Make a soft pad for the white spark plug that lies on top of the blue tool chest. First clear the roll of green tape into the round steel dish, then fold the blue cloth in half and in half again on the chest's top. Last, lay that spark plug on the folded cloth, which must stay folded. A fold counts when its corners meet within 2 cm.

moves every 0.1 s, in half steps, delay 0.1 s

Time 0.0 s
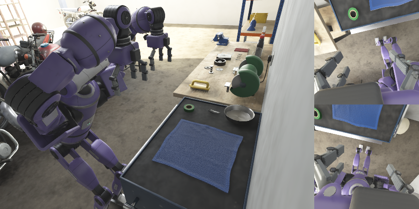C533 R467584412500600500451500413128e418556352 L496596491500600500452500413128e448563555

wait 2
L505504505498498501500
L515512510496494501500
L523518517496492499500
L532526520494490500500e516530521
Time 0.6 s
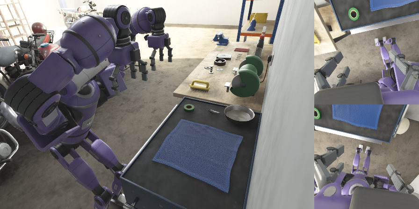C533 R467584412500600500451500413128e418556352 L498598493500600498454498411128e449565557

L539534523492488500500e525540524
L545544523492486502500e527544524
L549554520492486502500e532546520
L551562513494488502500e538552519
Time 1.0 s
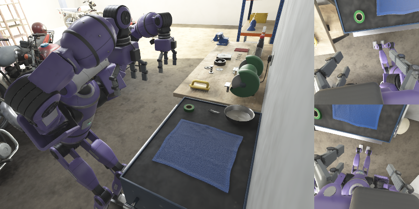C533 R467584412500600500451500413128e418556352 L506605497499600492462493408128e453572561

L553566504495488503500e545552513
L553572496497490503500e550554507
L551576489501492502500e552550501
L546576479502494501500e554546492
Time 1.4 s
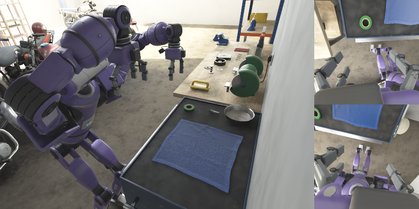C533 R467584412500600500451500413128e418556352 L517619499497599487470487405128e463584564

L544572470502496501500e554540486
L540566464504498499500e553534480
L534560464507500496500e550524476
L529552463509502495500e545518474
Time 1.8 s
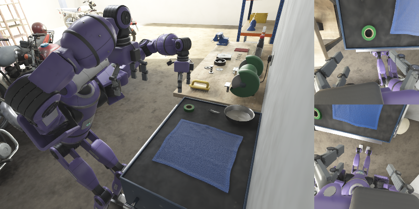C533 R467584412500600500451500413128e418556352 L527636493496599489474489404128e475593561

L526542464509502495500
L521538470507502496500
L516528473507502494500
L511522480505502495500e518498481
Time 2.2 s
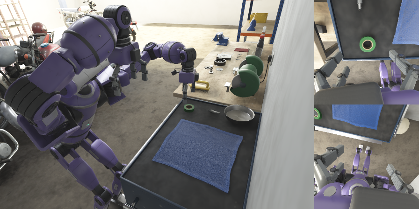C533 R467584412500600500451500413128e418556352 L533646485499600496472496404128e485596555

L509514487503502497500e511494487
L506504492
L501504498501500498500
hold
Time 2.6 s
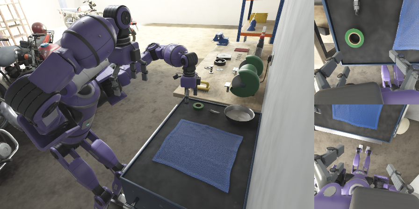C533 R467584412500600500451500413128e418556352 L535649481501600499471500404128e488596552

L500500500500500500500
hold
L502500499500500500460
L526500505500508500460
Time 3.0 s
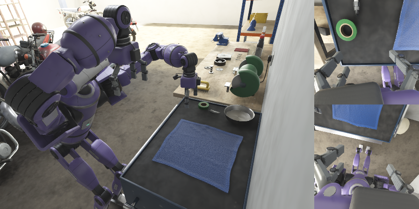C533 R467584412500600500451500413128e418556352 L535649481502600500471500404128e488596552

L557498512500518500460
L570500514501522502500
L568502513500522500464
L544500509499514498500
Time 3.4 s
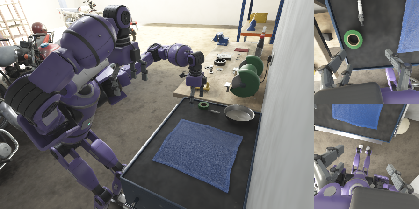C533 R467584412500600500451500413128e418556352 L545649483500600499460499408102e491597548

hold
hold
hold
hold
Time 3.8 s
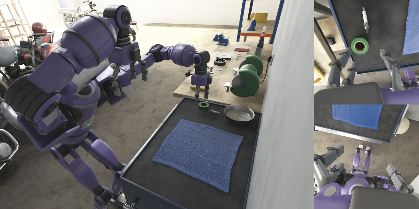C533 R467584412500600500451500413128e418556352 L551649485501600499455499411083e493597546

hold
hold
L502500499500486500512
L506500500500468500500
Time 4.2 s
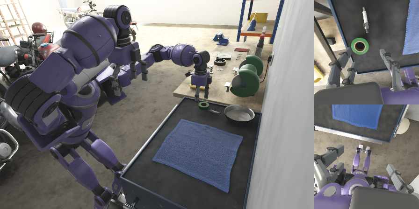C533 R467584412500600500451500413128e418556352 L551649485501600499455500411083e493597547

L509500502501456502500
L509500502501448502500
L509500502500444500500
L509500502500444500500
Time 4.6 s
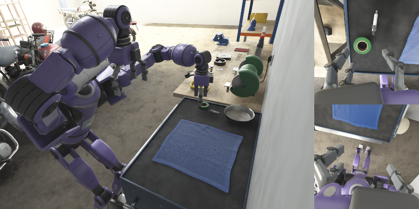C533 R467584412500600500451500413128e418556352 L552649485501600500485500401095e494597545

L509500502500446500500e503496495
L511500501500446500500e501492496
L511500501500444500500
L509500502500444500500
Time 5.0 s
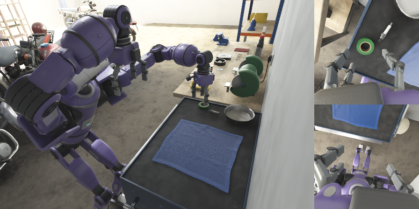C533 R467584412500600500451500413128e418556352 L555649485501600500528500404095e495597544

L509500502500446500500
L509500502500446500500
L509500502501444502500
L509500502501446502500
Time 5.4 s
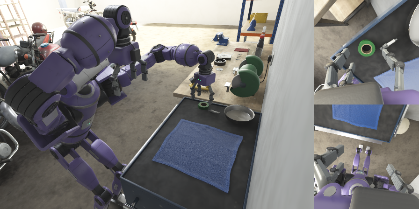C533 R467584412500600500451500413128e418556352 L557649486500600500565500424095e495597543

L509500502500454500500
L507500502500464500500
L502500501500480500500
hold
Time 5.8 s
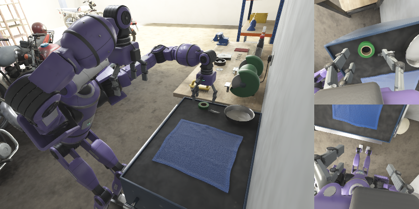C533 R467584412500600500451500413128e418556352 L558649486499600500588501452095e497597542

hold
hold
L502518499499500498500
L502536499
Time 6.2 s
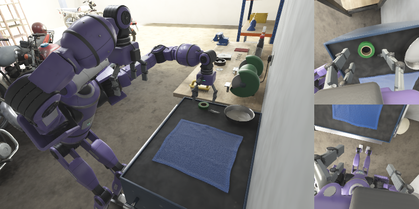C533 R467584412500600500451500413128e418556352 L558649486500600500589500454095e496597542

L501542502
L500540500
L500524500
hold
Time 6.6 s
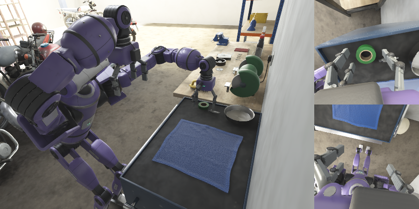C533 R467584412500600500451500413128e418556352 L558658486500600500589500455095e496599543

hold
L500498500500500500460
L500500500500500500460
L500500500500500500460
hold
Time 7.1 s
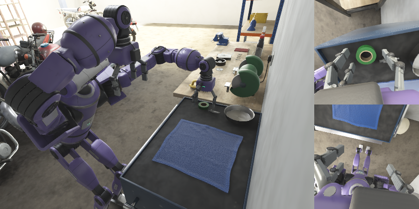C533 R467584412500600500451500413128e418556352 L559658486500600500589500455095e496599543

hold
L500500500500500500460
L500500500500500500474
hold
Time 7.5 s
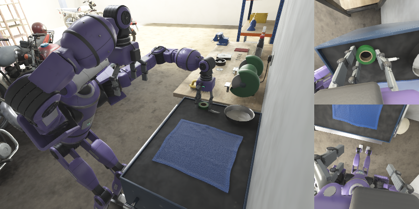C533 R467584412500600500451500413128e418556352 L558658486500600500589500455055e496599543

hold
hold
hold
hold
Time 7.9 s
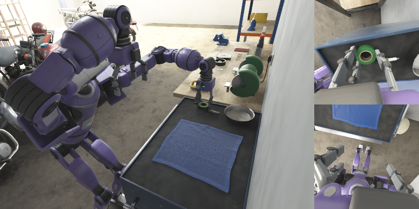C533 R467584412500600500451500413128e418556352 L558658486500600500589500455054e496599543

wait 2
L500472500500504500500
L503444497500510500500e498484494
L511434489501528498500
L521442478501548498500
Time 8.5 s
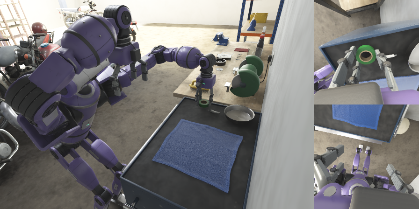C533 R467584412500600500451500413128e418556352 L559652486500600500587499451054e496597543

L534460466503556497500
L544478457503556495500
L549490452503556495500
L549498452501556496500
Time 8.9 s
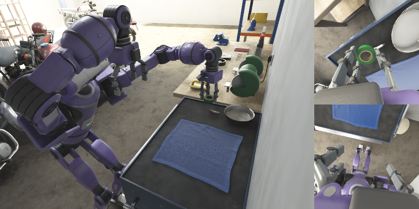C533 R467584412500600500451500413128e418556352 L566643479503600500561499421054e502596533

L549500450501556496500e527496439
L551502451500556494500
L551500449502556493500
L551502451502554493500
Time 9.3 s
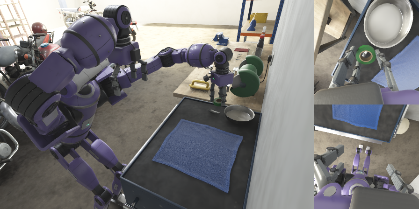C533 R467584412500600500451500413128e418556352 L578642467505600499517499401054e510597516

L555504452501552496500
L558506455501546496500
L562510463500528494500
L559510472500508492500
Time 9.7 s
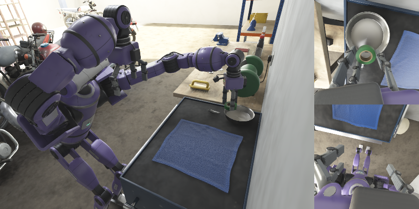C533 R467584412500600500451500413128e418556352 L589643458507600498483499401054e513598501

L538508486
L514502496
hold
hold
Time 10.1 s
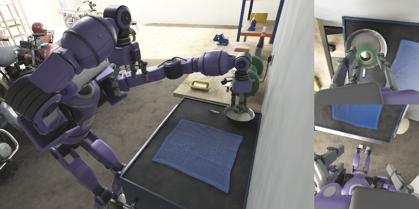C533 R467584412500600500451500413128e418556352 L597644454510599498479500402054e515600488

L508522498
L513544494
L511548495
L506536498500500500520
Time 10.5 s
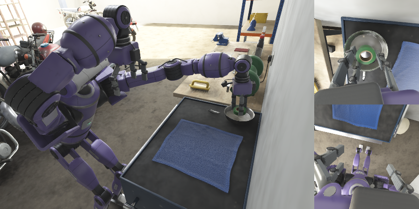C533 R467584412500600500451500413128e418556352 L598650453510599498479500402054e515604486

L500520500
hold
hold
hold
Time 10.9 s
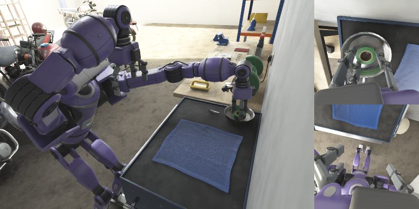C533 R467584412500600500451500413128e418556352 L599654453510599498479500402055e515605486

hold
hold
hold
R507516494500512500460 L494466502
R514536490500524500460 L484434502500502500500
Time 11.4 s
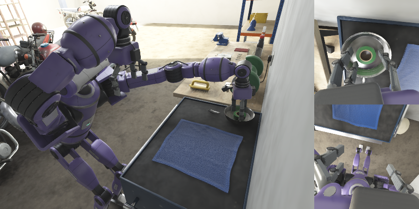C533 R467584412500600500451500413128e418556352 L599654453510599498479500402074e515605487

R515548488500532500460 L460430498500508500500e493458550
R519554487500538500500 L437444498502514499500e491464581
R523560486500540500500 L423466500502530501500e485476591
R525564485500544500460 L415490498503550503460
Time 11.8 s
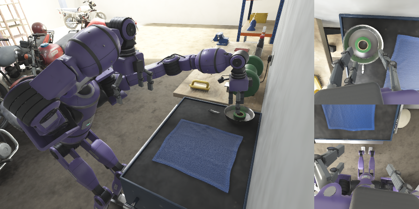C533 R471594409500600500432500427123e418559349 L590640453511599498474501404074e514597497

R526566483500546500460 L410504497503562505460
R526566481500546500460e509530481 L410506495503564505460
R524564481499544498460e511532480 L410506495503564503500
R524566483499544498460e508526485 L410506495503564503460
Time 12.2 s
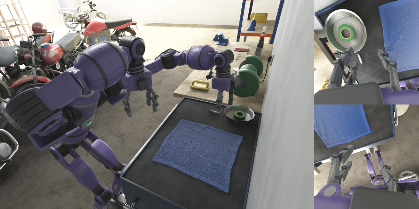C533 R476608405499600500411499454088e420564346 L571639452508600497436503423069e510596514

R524566483500546500460e508520490 L410506495503564505500
R524566483500546500465e508518492 L410506495503564505500
R526564483501546498500e508518492 L410506495503564505500
R524566483502546499500e509518494 L410506495505564505500
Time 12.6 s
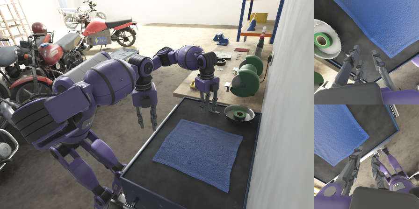C533 R482623401499600500401499488029e422569343 L551640451506600496408504462034e506596525

R523568484500544500500 L412504495505566503500
R523568486499544498500 L412506495503566503500e489494520
R518568489499546498500 L414516496503564505500e490496517
R512568493500546500500 L418530495503562505500e493502514
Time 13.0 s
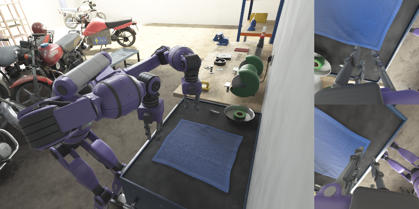C533 R487638398500600500403500523029e424573342 L532641450503600498401503510029e503595530

R507566494500534500500 L441550497503550503500
R503554497499518498500 L470564498503534503500
R502534499499508498500 L489550499501518504500
R500512500 L496520499
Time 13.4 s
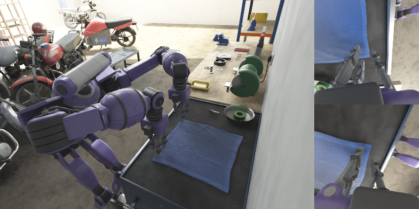C533 R489652397500600500412500547029e427577341 L519651450501600500411501546029e503597532

L498502501500502500500
hold
hold
R502504501 L502504499
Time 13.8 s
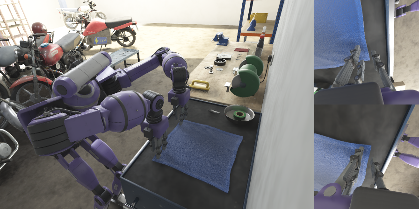C533 R489654397500600500413500548029e427578341 L518654450500600500413500549029e503598532

R500508500 L503508497
R498510501501502502500 L503510497
R498510499 L501512498
R498512501 L502512499
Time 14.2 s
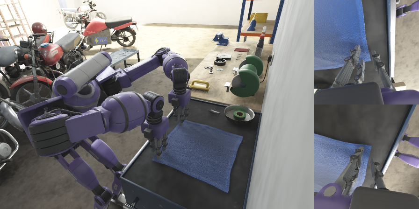C533 R489655397500600500413500549029e428578341 L519655449500600500413500549029e503598532

R498510501 L504510499500502500500
R498510501 L501510498
R500510500 L499510498
R502510499 L500510500
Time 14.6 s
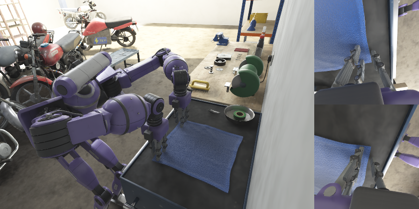C533 R489658397499600500413499549029e428579341 L519658449500600500413500550029e504599532

R502510499 L501510502
R500512500 L500512500
R500500500 L500500500
hold
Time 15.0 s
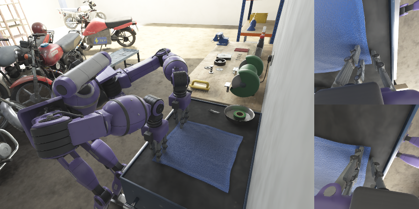C533 R489659397500600500413500549029e428580341 L519659449501600500413501550029e504600532

hold
hold
hold
hold
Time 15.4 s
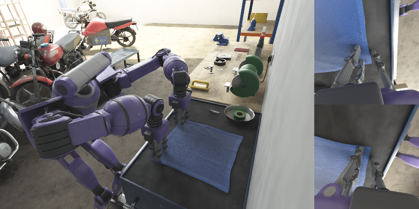C533 R489659397500600500413500549029e428580341 L519659449500600500413500550029e504600532

R500502500500500500493 L502504499500500500493
R500504500500500500485 L502504499500500500485
R501504498
R501506498500500500480 L502506499501500502480
R504506499 L504506499
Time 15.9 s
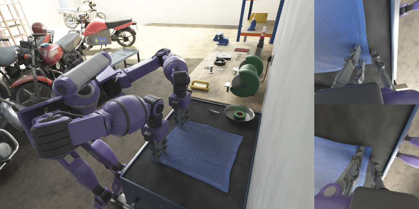C533 R489659397500600500413500549019e428580340 L519659449500600500413500550028e504600532

R504504499500502500495 L504506499500500500491
R505504497 L506504498500500500495
R507504496 L507504496
R507504496 L509506495
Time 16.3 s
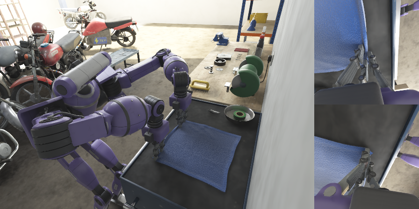C533 R489659396500600500413500550000e429580340 L520659449500600500413500550008e504600531

R505504497 L507506496
R505504497 L506506498
R507502496 L508502498
R509484494 L509484495
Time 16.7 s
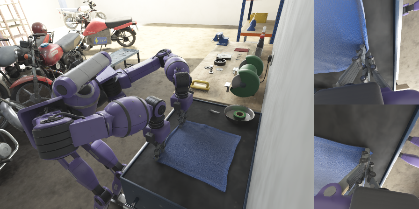C533 R491660396500600500413500550000e429581341 L521660448500600500413500550000e505600530

R512464493 L512464493
R518446491 L518446489
R520442490 L519442487
R515464494 L514464490
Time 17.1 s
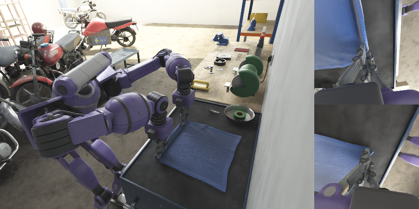C533 R494653394500600500413500550000e429579341 L524653446500600500413500550000e505599528

R506490498 L505490497
hold
hold
R519486487e504494507 L515484488
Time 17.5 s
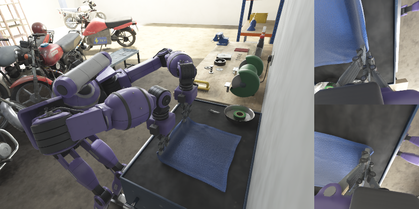C533 R495648393500600500413500550000e429578342 L526648445500600500413500550000e506598526

R540470473e509492512 L537468476
R560458461e519496518 L556456462
R571450454500498500500e527498524 L569450455
R576448453e535502530 L576454453
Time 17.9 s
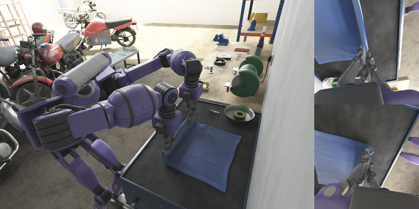C533 R503642388500600500413500550000e431577345 L533642440499600500413500550000e509597519

R578452452e541500539 L580462452
R584470449 L584480449
R586490448 L585498446501498496500e509496411
R578516452 L576520451e506504420
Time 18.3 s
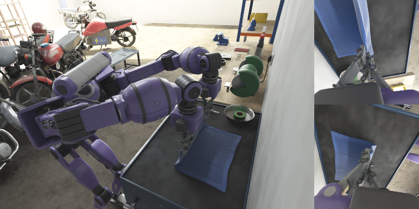C533 R521632377499600501413499549000e441578353 L550633429499600500413499550000e513595500

R568532459 L563528458e504508429
R548532471 L546530471
R530526482 L530524482
R514514492 L514514492
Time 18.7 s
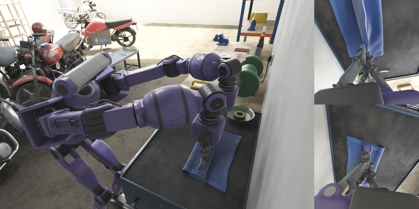C533 R535637369499600501413499549000e452586363 L564638420499600500413499549000e513596484

R506506498
L500500500
hold
hold
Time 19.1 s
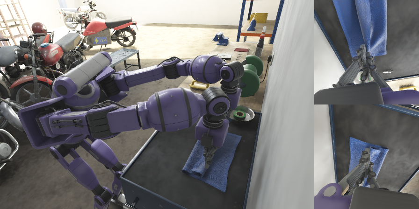C533 R537639367500600500413500549000e454587364 L566640419500600500413500549000e514597482

R492514515500508500535
R481528528500516500500
R476536533500520500500
R478538533502520499500
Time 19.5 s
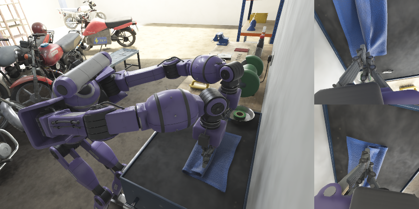C533 R535642371500600500416500554000e452587361 L566640419501600500413500549000e514597482

R482544527502516499500
R486548518500512500500
R492544510
R497536505501502502493
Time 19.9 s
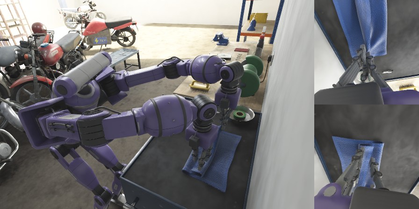C533 R531653377500600500424501565035e449589356 L566640419501600500413500549000e514597482

R500524500
R500516500502500499500
R500508500
R500504500500500500500
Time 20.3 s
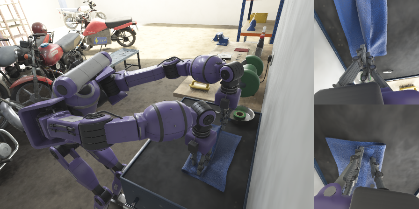C533 R531657377500600500424500565026e449591355 L566640419501600500413500549000e514597482

hold
R500504500500500500490
R500504500500500500490
hold
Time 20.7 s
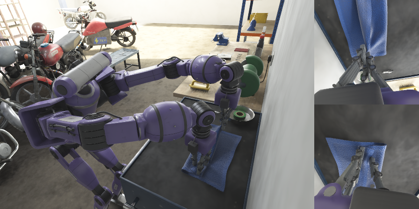C533 R531657377501600500424500565018e449591355 L566640419501600500413500549000e514597482

hold
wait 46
R500502500501500502492
R503502497
R505504495500500500492
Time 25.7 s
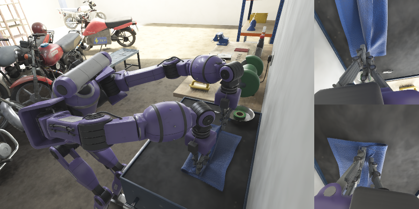C533 R531657377500600500424500565016e449591356 L566640419501600500413500549000e514597482

R505506495
R507506494
R507506494501500502495
R505504497
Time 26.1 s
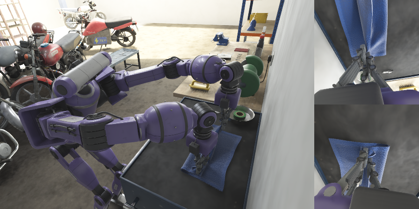C533 R532658376501600500424501566006e450592356 L566640419501600500413500549000e514597482

R505504497
R505498495
R501486498
R499470498
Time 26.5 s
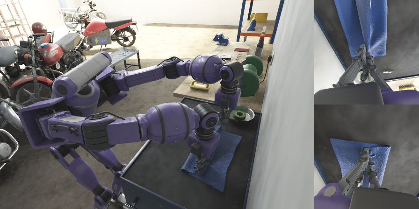C533 R533658375500600500425500566001e451592357 L566640419501600500413500549000e514597482

R497456497
R495452497e489472505
R493460498
R495472497
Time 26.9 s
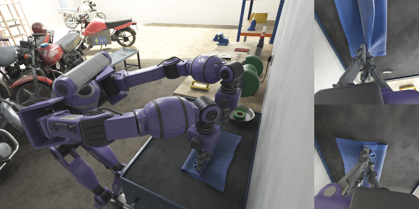C533 R533649374500600500424500566000e450588358 L566640419501600500413500549000e514597482

hold
R500498500
hold
hold
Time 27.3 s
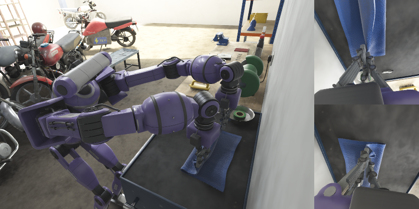C533 R532646374500600500424500566000e449586358 L566640419501600500413500549000e514597482

hold
R490484501500494500500
R482466501500490500500
R484452500500490500500
R493454498500488500500
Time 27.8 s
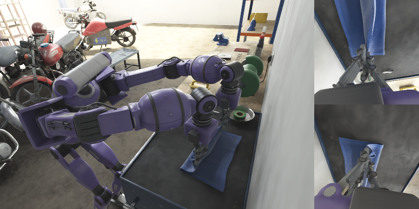C533 R529641374500600500421500562000e447584357 L566640419501600500413500549000e514597482

R512478491500488500500
R526504483500488500500
R530520480500490500500
R524518483500492500500
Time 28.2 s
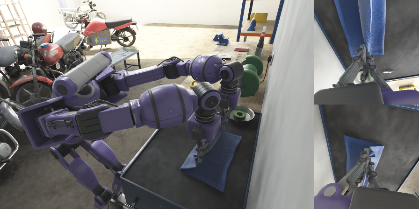C533 R533637372500600500416500554000e449584359 L566640419501600500413500549000e514597482

R512512493
hold
hold
hold
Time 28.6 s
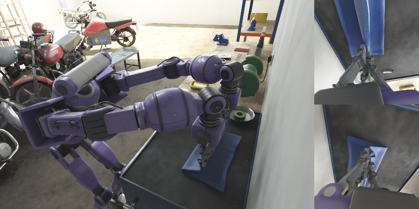C533 R535639370500600500415500552000e452587361 L566640419501600500413500549000e514597482

hold
R502494491 L501504496
R506490484 L504508491498502501500
R511494480 L505510488499504502500
R516502481 L508510492
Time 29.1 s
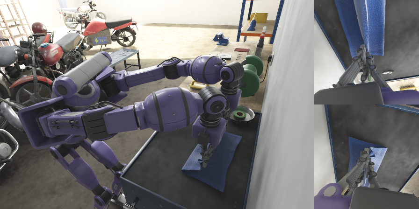C533 R536638368500600500415500552000e452586362 L566641418501600500413501549000e514598481

R517510485 L509510494500502500500
R514514490 L509510495
R507510496 L506506498500502500500
hold
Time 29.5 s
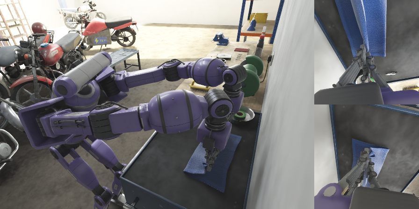C533 R539640365500600500415500552000e456590366 L568643416499600499414500551000e514599478

hold
hold
hold
R509520494500498500500 L506516498
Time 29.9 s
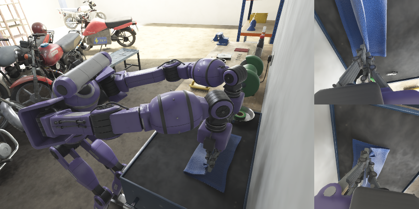C533 R539640365500600500415500552000e456590366 L568643416499600499414500552000e514599478

R515538488 L511532495502500499500
R517548487 L516542490
R518548489 L517540487
R514548490 L516536490
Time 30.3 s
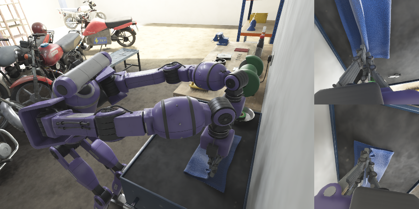C533 R542647363500600500414500552000e458594367 L570649415499600500414499552000e514602475

R511544493498498499500 L512532493499500498500
R505524497 L507520496
R502508499
R500498500500500500500
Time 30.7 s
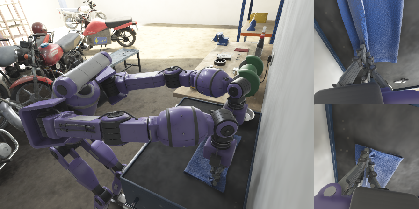C533 R544656362500600500414500551000e460600368 L573656413500600500414500552000e514606472

hold
R500500500
R498498501 L500498500
R489476505 L495476503
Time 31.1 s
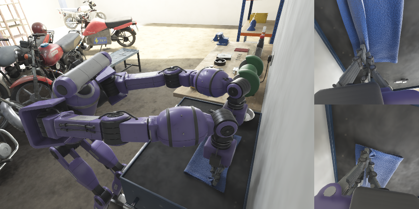C533 R544656362500600500414500551000e460599368 L573655413500600500414500552000e514606472

R480452511 L486450508
R469432517 L476430517e498460525
R463422522 L469420523e495454536
R456422528 L460422529
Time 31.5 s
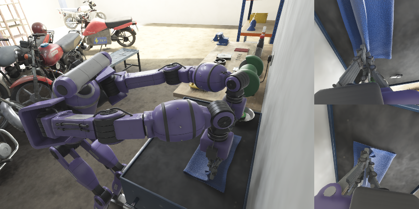C533 R540646364501600499414501551000e456593364 L570646415500600500414500552000e514601476

R449432532e458444474 L450432536
R440442539 L441444543
R429458544 L434460547
R426482547 L429484550
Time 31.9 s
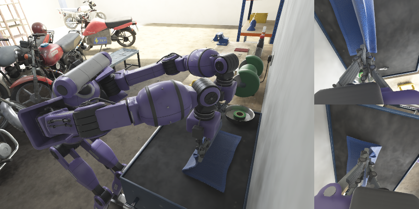C533 R529631371501600499414501551000e446580358 L559631422501600500414501552000e513593489

R427506544503502503500 L429506550e493500581
R439526537 L442526540e492502564
R461534523 L464536526
R496520501501500502500 L497526503
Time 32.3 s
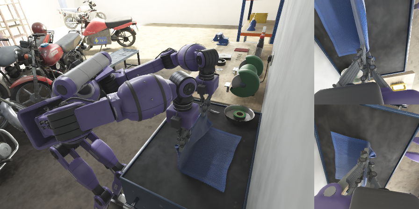C533 R514631381501600500414501552000e436576349 L545631432501600500414501552000e511593506

R528498482 L528510482
R548490469 L548504471502500501500
R554496463 L555506465
R558506462 L556508462
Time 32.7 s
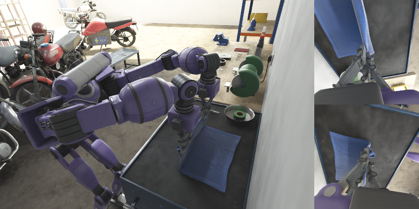C533 R519631378500600500414500552000e440578352 L550634429500600500414500552000e513595499

R556516462 L555514465
R551526466 L549522468
R544530470 L540526473
R533526477 L532524479e499506467
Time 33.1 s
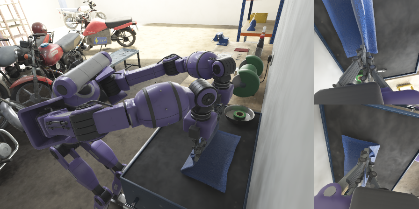C533 R530634371500600501414499552000e447583357 L560637422499600500414499552000e514597489

R523520484 L523520486e500502475
R512512493 L511510493
hold
L500500500
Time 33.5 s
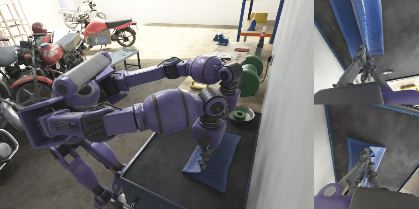C533 R535639367500600501414500552000e451587361 L565641419500600501414499552000e514598483

hold
R499500498
R501500498
R511502493 L505510497500498500500
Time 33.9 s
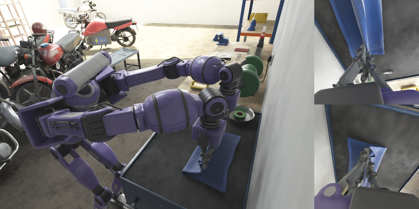C533 R535639367500600500414500552000e451587361 L565641418500600500414500552000e514598483

R521508486 L510520491
R524520483500498500500 L515528488
R521530486 L518528489
R515532488498498501500 L516528490500498500500
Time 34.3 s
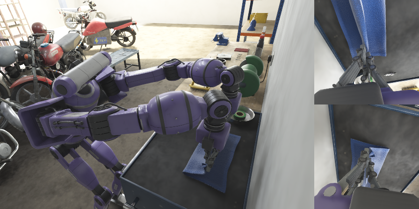C533 R539641365500600500414500551000e455590364 L567645417500600500414500551000e514600480

R512534491 L516526490
R512536493 L518528489
R514538490500498500500 L518528489
R512538493 L518526489499498498500
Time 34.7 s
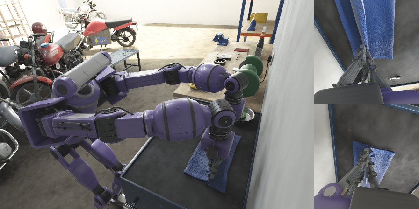C533 R542648363500600500414500551000e458595367 L570651414500600500413499550000e514603475

R509534495 L516524490
R503520497 L511514495
hold
R500500500 L500500500
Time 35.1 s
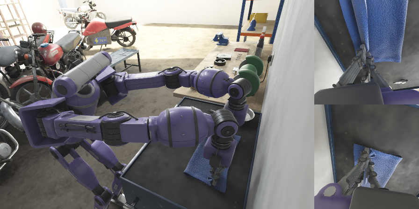C533 R544656362499600500413499550000e460600369 L574656412500600500413500549000e513606470

hold
R500500500500498500540 L500500500500500500540
L500500500
hold
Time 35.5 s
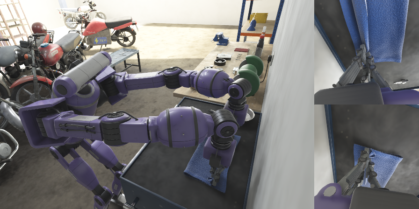C533 R544656362500600500413500549000e460600369 L574656412500600500413500549000e514606470

hold
hold
hold
hold
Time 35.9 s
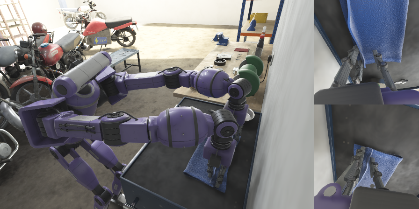C533 R544656362500600500413500549032e460600369 L574656412500600500413500549040e514606470

hold
R500498500
R500474500 L500482500501494502500
R500442500 L501462502501486502500
R484418496 L501458504499470502500
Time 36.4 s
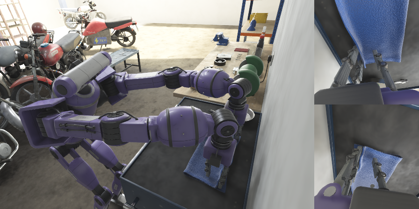C533 R544653361500600500413500549040e460599369 L574654412500600500412500548040e513605469

R464412491 L500468506499452502500
R440428479500494500500e438436430 L501478510499446504500
R422458471500486500500e417442406 L503482512499446504500
R408476467500480500500 L505486517499446504500
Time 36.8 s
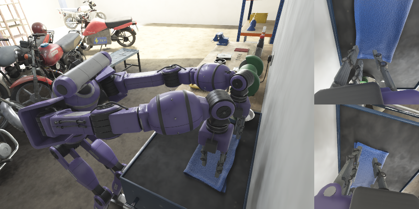C533 R537636359500600500412500547040e453588363 L574647414497600499402498518040e512602468

R402480468502474499500 L508492521499446504500e499490513
R399480469502472501500 L509500525499444504500
R398482467501472502500 L506502523497442505500
R398482465501474502500 L506508521497442505500
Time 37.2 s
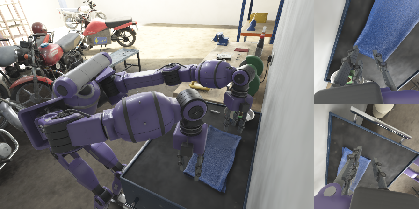C533 R516631352501600499405501531040e432580343 L576645418495600496403494475040e513601470

R398484465501474504500 L505516517500442506500
R398484465501472504500e406494457 L503520512500442506500
R399484465502472501500 L502522506499444504500
R400482467502472501500 L502522506499448502500
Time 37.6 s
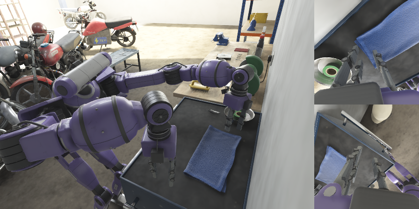C533 R493627345501600499401501510040e410579331 L576648422493599493424490436040e514602476

R398482467501472502500 L501522502499454502500
R399482465501474502500 L502514499499470502500
R399484465501474502500 L500506500499488502500
R407486469501476504500
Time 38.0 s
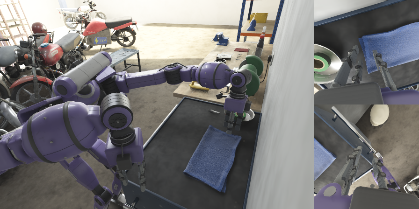C533 R471623338502600500401502490040e389581324 L577652423494599490449488415040e515605480

R420486474501478504500
R450492482501486502500
R481498493
R498500499499498502500
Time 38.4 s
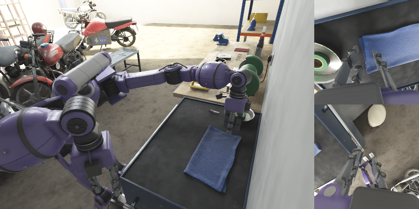C533 R454620332501600500403501475040e374585322 L577652423494599489450487414040e515605481

R502500499
hold
L502506499500506500500
L503518497500518500500
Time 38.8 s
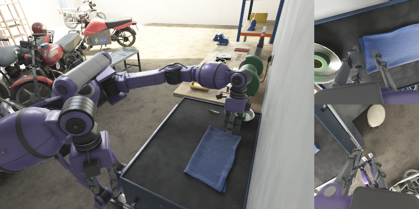C533 R453620332500600500403500474040e374585322 L577652423494599489450487414040e515605481

L503528497502518499500
L504530499502510499492
L500522500500506500500
L498510501
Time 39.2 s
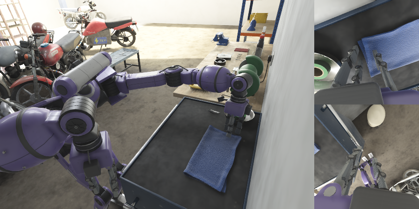C533 R454620332500600500403500474040e374585322 L577658422493599491441488420040e515608478

L500504500
L500504500500500500490
hold
L501502502500500500492
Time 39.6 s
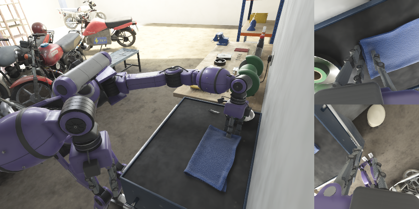C533 R453620332500600500403500474040e374585322 L577659422493599490440488421030e515608479

hold
L501502502502498499490
L499504498
L499504496500500500493
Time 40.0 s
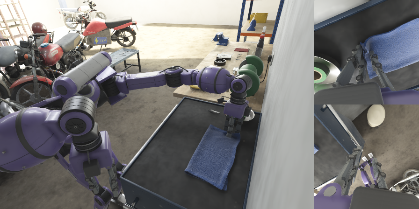C533 R453620332500600500403500474040e374585322 L577659422493599490441488421014e515608479

L497504495
L497504495
L496504493
L496506493
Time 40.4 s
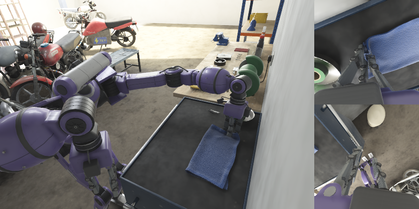C533 R453620332500600500403500474040e374585322 L577659421493599490441488420006e515609479

L494506493e501496502
Re497494503 L494508493e501496502
L496508493
L496506493500500500495
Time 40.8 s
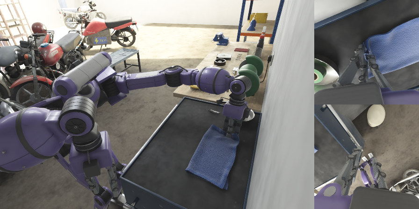C533 R453620332500600500403500474040e374585323 L576659420493599490441488421006e515608479

L496498493
L496484493
L493466488
L487448483
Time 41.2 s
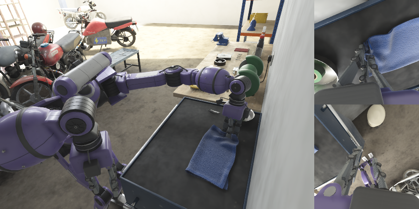C533 R454620332500600500403500474040e374584323 L575658419493599490441488420001e515607479

L484444479
L484454477
L487470483
hold
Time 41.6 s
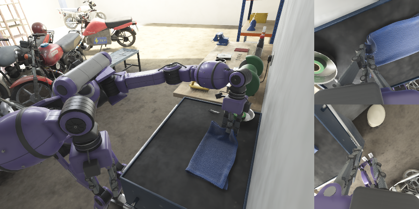C533 R453620332500600500403500474040e374584323 L572647415493599490441488420000e514602475

hold
hold
hold
hold
L493482481502498499500
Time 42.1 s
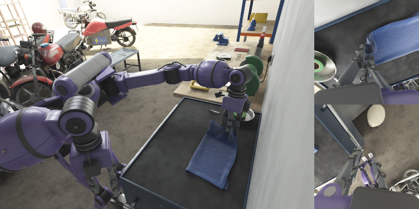C533 R453620332500600500403500474040e374584323 L571645414493599490441488420000e514601475

L483464461504494499500
L469454440505492497500
L461458430505490497500
L457468423505490497500e472474435
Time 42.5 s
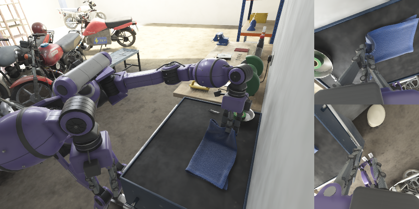C533 R454620332500600500403500474040e374584323 L567639406494600492444490418000e511598467

L452482422507490496500e470480435
L450500420507490494500e475492445
L452516422505490495500
L462524434503492495500
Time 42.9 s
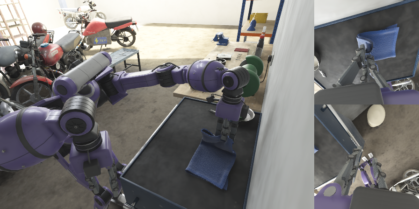C533 R453620332500600500403500474040e374584323 L557635389498600497450497413000e505594453

L471528452501492496500
L485518475
L496506493
hold
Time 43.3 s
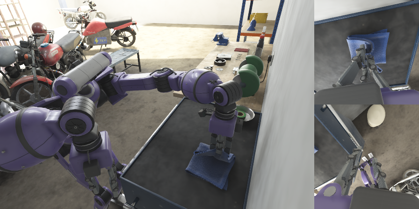C533 R453620332500600500403500474040e374584323 L550640378501600499455500411000e502596446

hold
hold
hold
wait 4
L490504486
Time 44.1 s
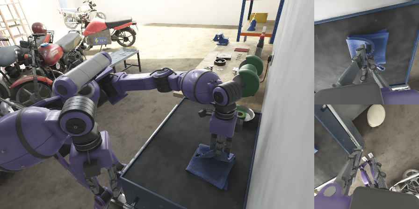C533 R453620332500600500403500474040e374584323 L550640378501600498455499411000e503596446

L482512472
L478520464
L481524466
L485532475
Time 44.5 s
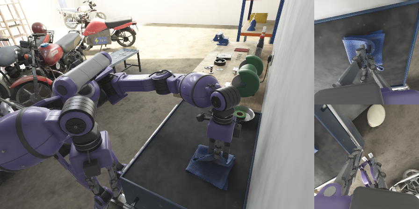C533 R453620332500600500403500474040e374584323 L547642373501600498455499411000e501598443

L490540484502500499500
L492544486502500501500
L492538486
L495522491
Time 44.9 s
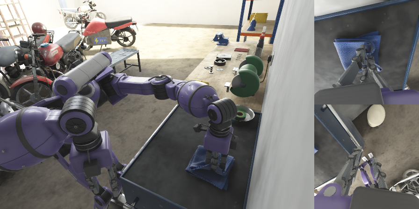C533 R454620332500600500403500474040e374584323 L544651368500600500455500411000e499603438

L499506498
hold
hold
hold
L500500500500500500540
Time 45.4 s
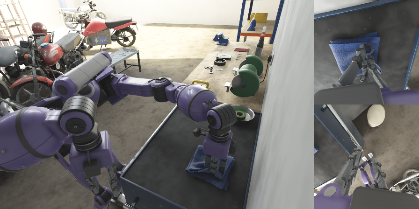C533 R453620332500600500403500474040e374584323 L544653367500600500455500411000e499604438

L500500500500500500540
L500500500500500500540
L500500500500500500540
L500500500500500500540
L500500500500500500530
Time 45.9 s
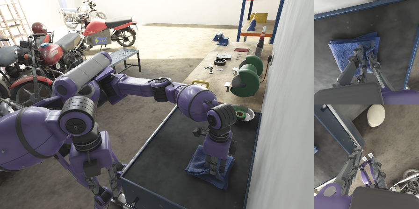C533 R453620332500600500403500474040e374584323 L544653367500600500455500411020e499604438

hold
hold
L500496500500500500497
L502470506498500499500
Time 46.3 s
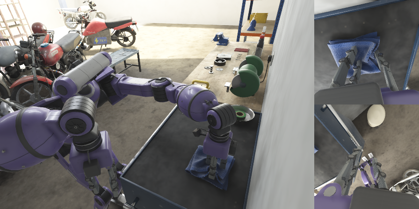C533 R453620332500600500403500474040e374584323 L544653367500600500455500411050e499604438

L504442515e504466522
L512442546e521460546
L518458576502500501500
L526480597
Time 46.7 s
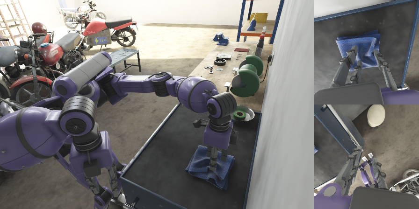C533 R453620332500600500404500474040e374584323 L545644372501600499455499411047e501598444

L527496602501502502500
L527502602
L525500601501502502500e526500597
L525500601501504502500e517496595
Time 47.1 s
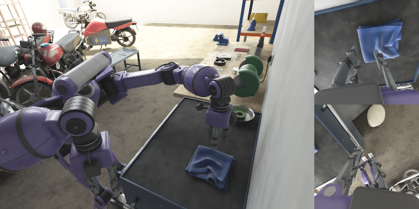C533 R454620332500600500403500474040e374584323 L551641393501600499454500411047e511597467

R500500500 L525500603
L527500602502502501500
L527502600502502501500
L526500599
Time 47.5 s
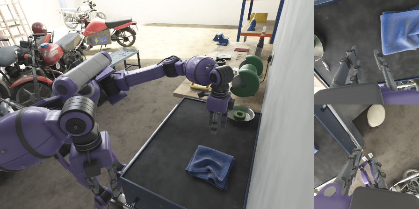C533 R453620332500600500403500474040e374584323 L556641416501600499453500412047e514597487

L525500601501502502500e493500576
L525500601501504502500e489496573
L525500601e489500567
L527500600502502499500e486500564
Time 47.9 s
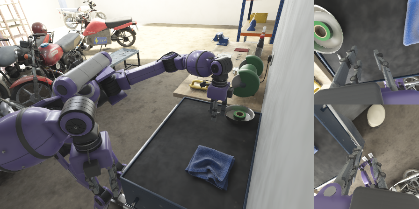C533 R454620332500600500403500474040e374584323 L562641439500600499451499413047e512597505

L526502599502502499500
L524508597500502500500
L523520593500502500500
L518540566
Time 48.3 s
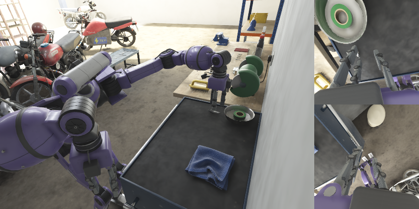C533 R453620332500600500403500474040e374584323 L568642461500600499449500414047e509598519

L509554533
L503538510
L501512502
hold
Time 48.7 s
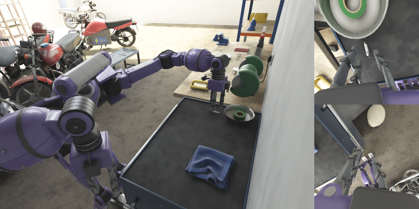C533 R454620332500600500403500474040e374584323 L570651470500600500449500414047e507601526

hold
R525504510500492500460
R556510522500484500500
R581516530500478500500
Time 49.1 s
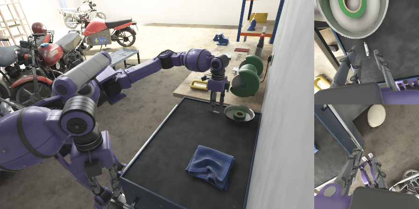C533 R455620333500600500404500471040e376584323 L570650470500600500449500414047e507601526

R590518536500474500500
R595516537500472500500
R595516537499472498500
R595518539499472498500e588492526
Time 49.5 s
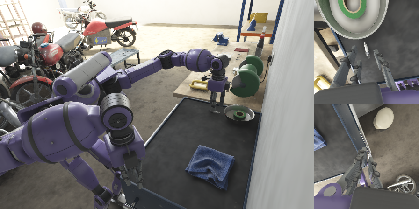C533 R474624340499600500411499454004e394581325 L570651470500600500449500414047e507601526

R595518539499472498500e589494532
R597516538499472498500e590500536 Le499494498
R595516537499472498500e591506540
R595516537499472498500e589510545
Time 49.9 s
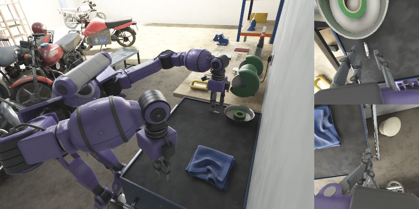C533 R496628349499600500423499436000e415580332 L570651470500600500449500414047e507601526

R595518537499470498500e588512551
R597518538499470498500e586514560
R597518538499474498500
R595520539499482498500
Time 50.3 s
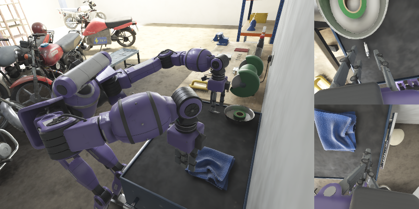C533 R517631357499600500440500420000e435583344 L570651470500600500449500414047e507600526

R591524540
R586532543499498496500
R580540543
R561554533
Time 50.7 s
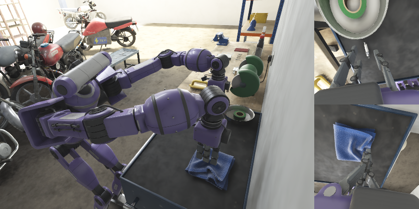C533 R539638368499600501447500415000e458592369 L570651470500600500449500414047e507600526

R539562521498500499500
R518552506
R506540498
R498530492
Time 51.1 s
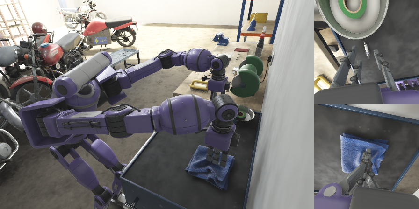C533 R546649372499600500447500415000e463599376 L570651470500600500449500414047e507600526

R493526489
R491518482
R489512474
R488506472 L500500500
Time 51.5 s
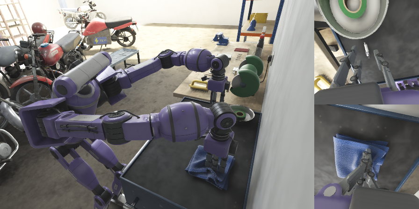C533 R545655369500600500447500415000e461600370 L570651470500600500449500414047e507600526

R488504472
R486502473
R486502473
R488500472
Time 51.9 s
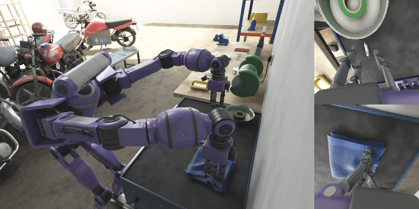C533 R542656363500600500447500415000e458600364 L570651470500600500449500414047e507600526

R489496474
R487476476
R484454477
R474446472
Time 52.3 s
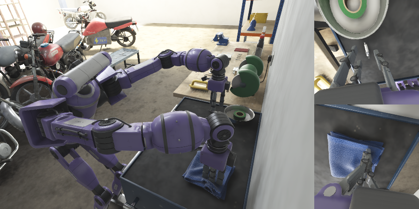C533 R540654357500600500447500415000e455599360 L570651470500600500449500414047e507600526

R462452460
R456462452
R453472448e455474456
R454476452
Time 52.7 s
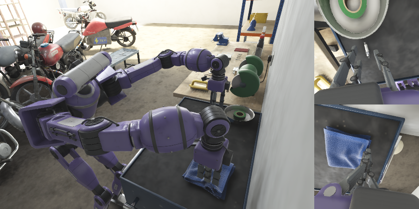C533 R531643348500600500447500415000e446592350 L570651470500600500449500414047e507600526

R461478461
R477488477
hold
hold
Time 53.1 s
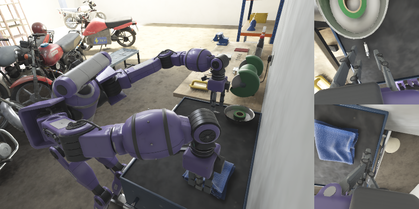C533 R524639341500600500447500415000e440590346 L570651470500600500449500414047e507600526

hold
hold
hold
hold
hold
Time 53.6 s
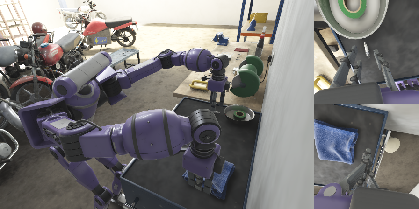C533 R524639341500600500447500415000e441590346 L570651470500600500449500414047e507600526

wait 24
R505502505500518500500
R513502509500536500500
R520504513500548500500
R523504515500556500500
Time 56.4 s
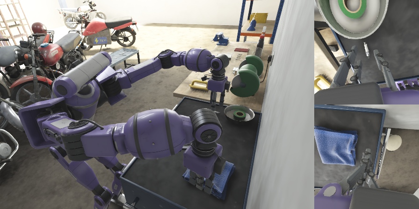C533 R525640342500600500436500423000e442590347 L570651470500600500449500414047e507600526

R523504515500558500500
R522504513500560500500
R523504515500560500500
R523506515500560500500
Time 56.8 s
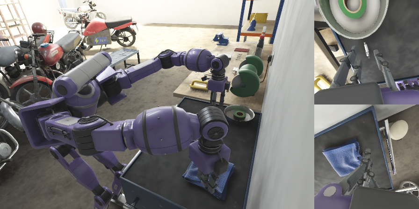C533 R530640345500600500409500459000e447591353 L570651470500600500449500414047e507600526

R523508515500560500500
R520510513500558500500
R518514512500558500500
R517518510499558498500
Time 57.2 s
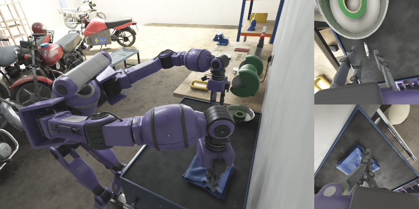C533 R535642348499600501400499503000e453593359 L570651470500600500449500414047e507600526

R517524508498552499500
R514530507500544500500
R509536504500526500500
R503538503
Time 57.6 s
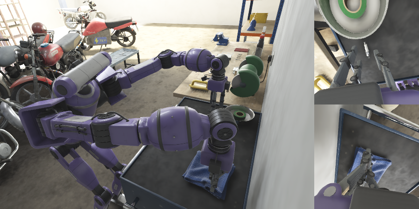C533 R539647350500600500409500542000e456596363 L570651470500600500449500414047e507600526

R500530500
R501520498
R502514499
R504514499
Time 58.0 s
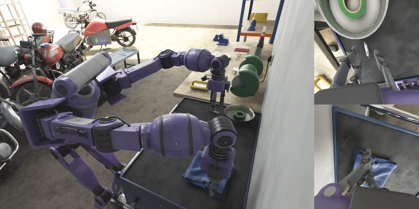C533 R539655350500600500411500545000e456599361 L570651470500600500449500414047e507600526

R504512499
R502510499
R500506500
R500498500
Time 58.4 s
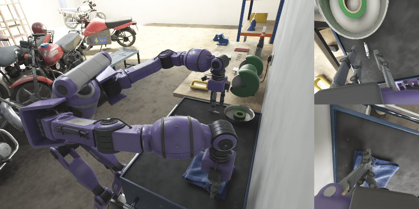C533 R540657350500600500411500545000e456600361 L570651470500600500449500414047e507600526

R499468498
R497436497
R480414495
R461408492500498500500e462438473
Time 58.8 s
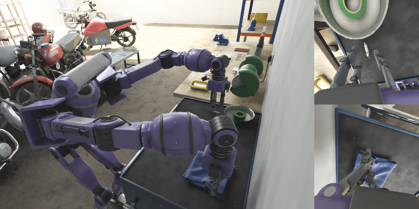C533 R539650349500600500411500545000e457598363 L570651470500600500449500414047e507601526

R435424482500488500500
R413448478500480500540
R400468475502476501500
R394476476502474501500
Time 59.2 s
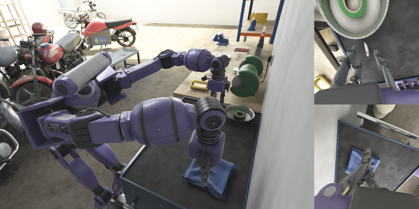C533 R526634346501600499407501538000e442585350 L570651470500600500449500414047e507601526

R395480478502474501500
R395480478501474502500
R396480476501474502500
R396480476501474502500e404494459
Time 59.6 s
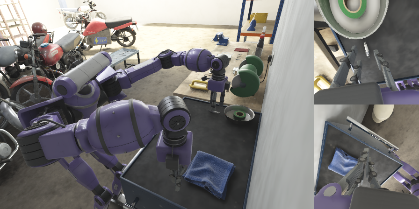C533 R503629341501600500402501519008e420581334 L570651470500600500449500414047e507601525

R394480476503474503500e404494468
R394480476503474503500
R394482476501474502500
R398480475501474502500
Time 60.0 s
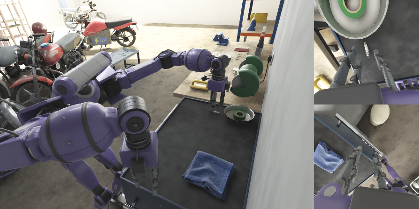C533 R480624336501600500400501499040e398580326 L570651470500600500449500414047e507601525

R411482478501478502500
R429486484501482502500
R461492492
R487498497
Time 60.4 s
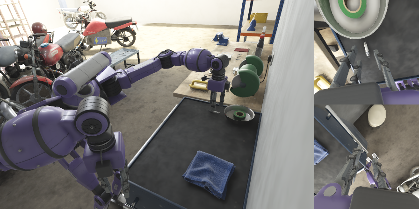C533 R460620332501600500402501482040e380583323 L570651470500600500449500414047e507601526

hold
R502502499501500502500
hold
hold
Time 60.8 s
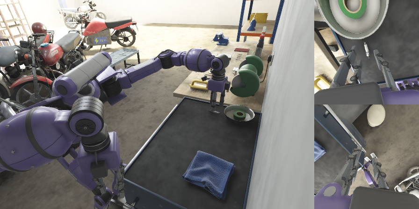C533 R459620331500600500402500481040e379584323 L570651470500600500449500414047e507601526

L501516498
L501534498501502502500
L502542499
L502538499500500500500
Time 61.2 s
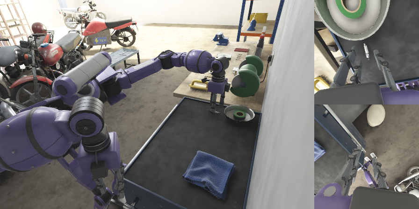C533 R459620331500600500402500481040e379584323 L570654470500600500448500414047e507602525

L500520500
L500506500
hold
L500500500500500500462
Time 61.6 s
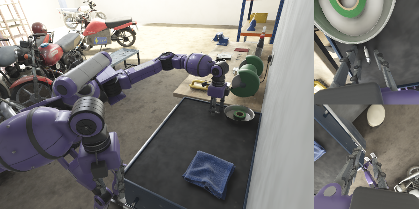C533 R459620331500600500402500481040e379584323 L570659470500600500448500414047e508604526

hold
hold
hold
hold
hold
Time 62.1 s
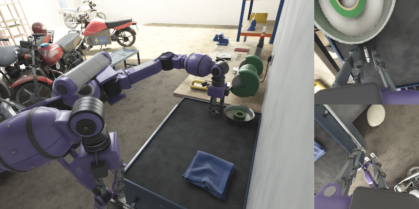C533 R459620331500600500402500481040e379584323 L570659470500600500448500414024e508604526

hold
hold
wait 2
L499466498
L498432492500502500500
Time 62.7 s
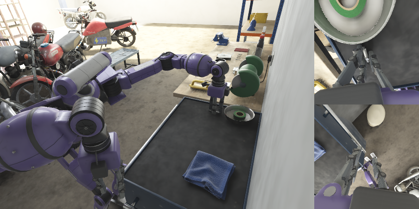C533 R459620331500600500402500481040e379584323 L570659470499600500448500414015e508604526

L490420470500512500500
L482430441502522499500e510472458
L480456416502530499500e513478447
L476484401500538500500
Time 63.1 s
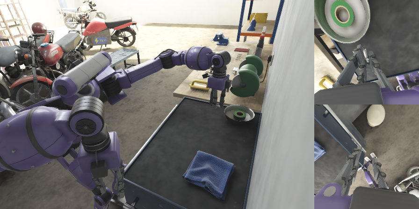C533 R459620332500600500402500481040e379584323 L568643461500600500439500421015e509599520

L472498396500540500500
L472498394500540500500
L470500394500540500500
L472500394498540501500e509498425
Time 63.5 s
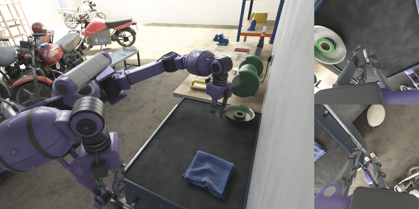C533 R459620331500600500402500481040e379584323 L562642438500600501418500443015e513598506

L472500396498540501500e504492422
L472500396500540500500
L472500396499538498500
L472500396498538499500
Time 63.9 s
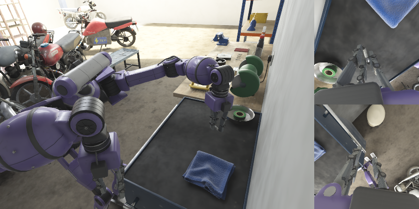C533 R459620331500600500402500481040e379584323 L555642414499600501404500472015e514598487

L472500396498540499500
L472500396499540498500e479496404
L470500394499540498500e471492398
R499500498 L470500394499538498500
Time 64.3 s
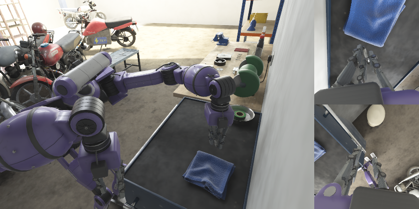C533 R459620331500600500402500481040e379584323 L549642391500600500400500502015e511598466

L472502396498534499500
L473506400495526497500
L478518419494514493500
L485530444494504491500
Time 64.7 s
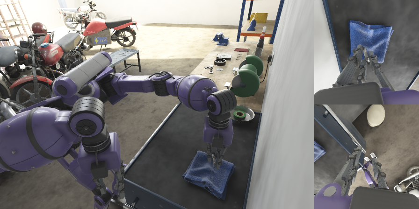C533 R459620331500600500402500481040e379584323 L542643368501600499403501525015e500598442

L495524472
hold
L502500499498500501500
L500498500
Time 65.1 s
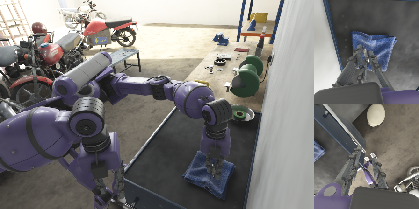C533 R459620331500600500402500481040e379584323 L541647363504600496403505525015e498601437

L500502500
L499516498
L501534498
L501538498
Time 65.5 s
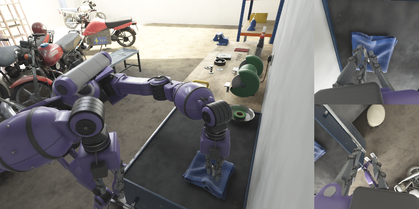C533 R459620331500600500402500481040e379584323 L541650362504600496403505526015e499603438

L502534499
L502518499
L500506500
hold
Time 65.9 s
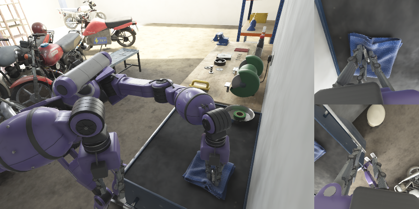C533 R459620331500600500402500481040e379584323 L541655362504600496403505526015e500605438

hold
L500500500500500500510
L500500500500500500507
hold
hold
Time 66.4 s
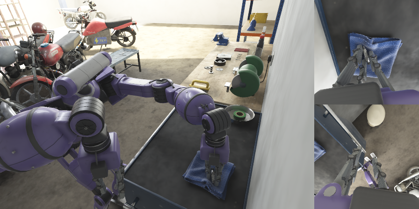C533 R459620331500600500402500481040e379584323 L541655362504600496403505526020e500605438

L502502499
L503504497505500505500
L501508498508500508507
L499506496
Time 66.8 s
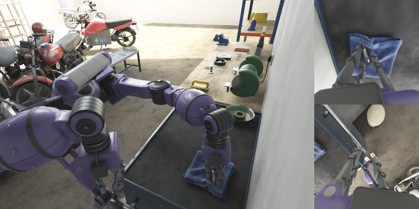C533 R459620331500600500402500481040e379584323 L542656362500600499403500526022e495606432

L501502498502500501514
L504502499
R500500500 L503502497
hold
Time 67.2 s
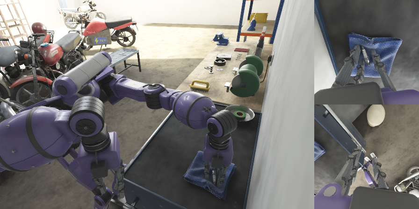C533 R459620331500600500402500481040e379584323 L542656362499600500403499526035e490606427

L504498499499502498500
L502474499495502495500
L501448502489500490500
L495426512492500492540e537452561
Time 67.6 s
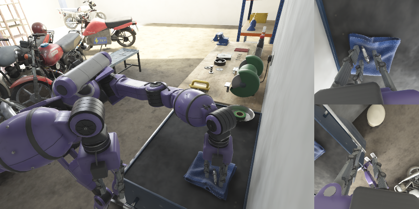C533 R459620331500600501402500481040e379584323 L542652361502600498404503526036e493605430

L488410524498500499540
L478412541503496503540
L468432565506490507540
L461452585506484509540
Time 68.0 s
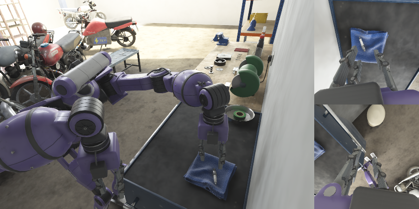C533 R458620331500600501402500481040e379584323 L538634368504600497403505524056e499594442

L457466594504478507540
L454474597503474505540e536486611
L450476598503474503524e523472610
L450476598503474503500e510466609
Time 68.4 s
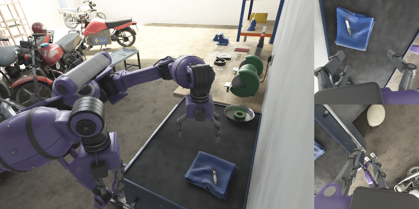C533 R459620331500600501402500481040e379584323 L529626389501600499400501507127e508590465

L452476598501472504500e505472602
L452476598501472504500e500482599
L451474596501474504500e494486595
L455478589501476504500e492492585
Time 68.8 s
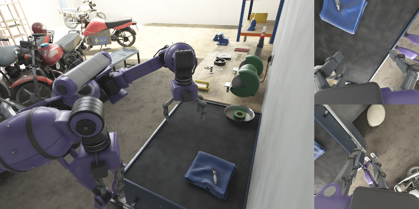C533 R459620331500600501402500481040e379584323 L518621411501600499401501486128e510584489

L462480576501478504500e489492573
L473486553502484501500
L488494524
hold
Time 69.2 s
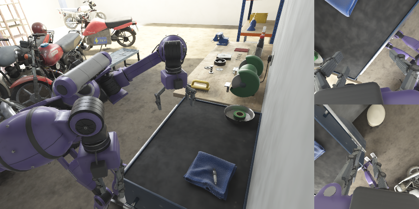C533 R459620332500600500402500481040e379584323 L511617425501600499404501472128e507582505

hold
L502502499501500502500
hold
L500500500
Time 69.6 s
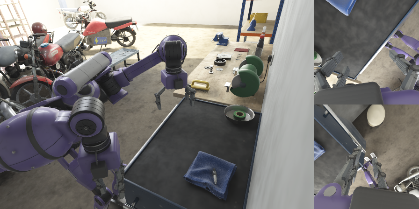C533 R459620331500600500402500481040e379584323 L511617425500600500404500472128e507582505

hold
hold
hold
hold
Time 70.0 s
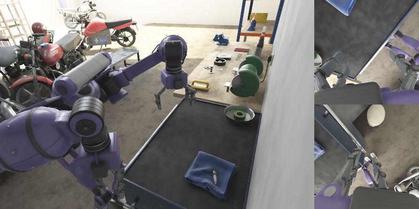C533 R459620331500600500402500481040e379584323 L511617425500600500404500472128e507582505

hold
hold
hold
hold
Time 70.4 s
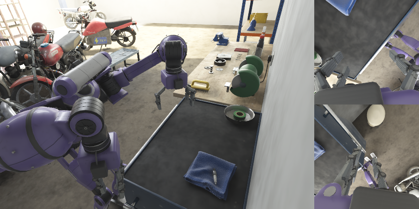C533 R459620331500600500402500481040e379584323 L511617425500600500404500472128e507582505

done
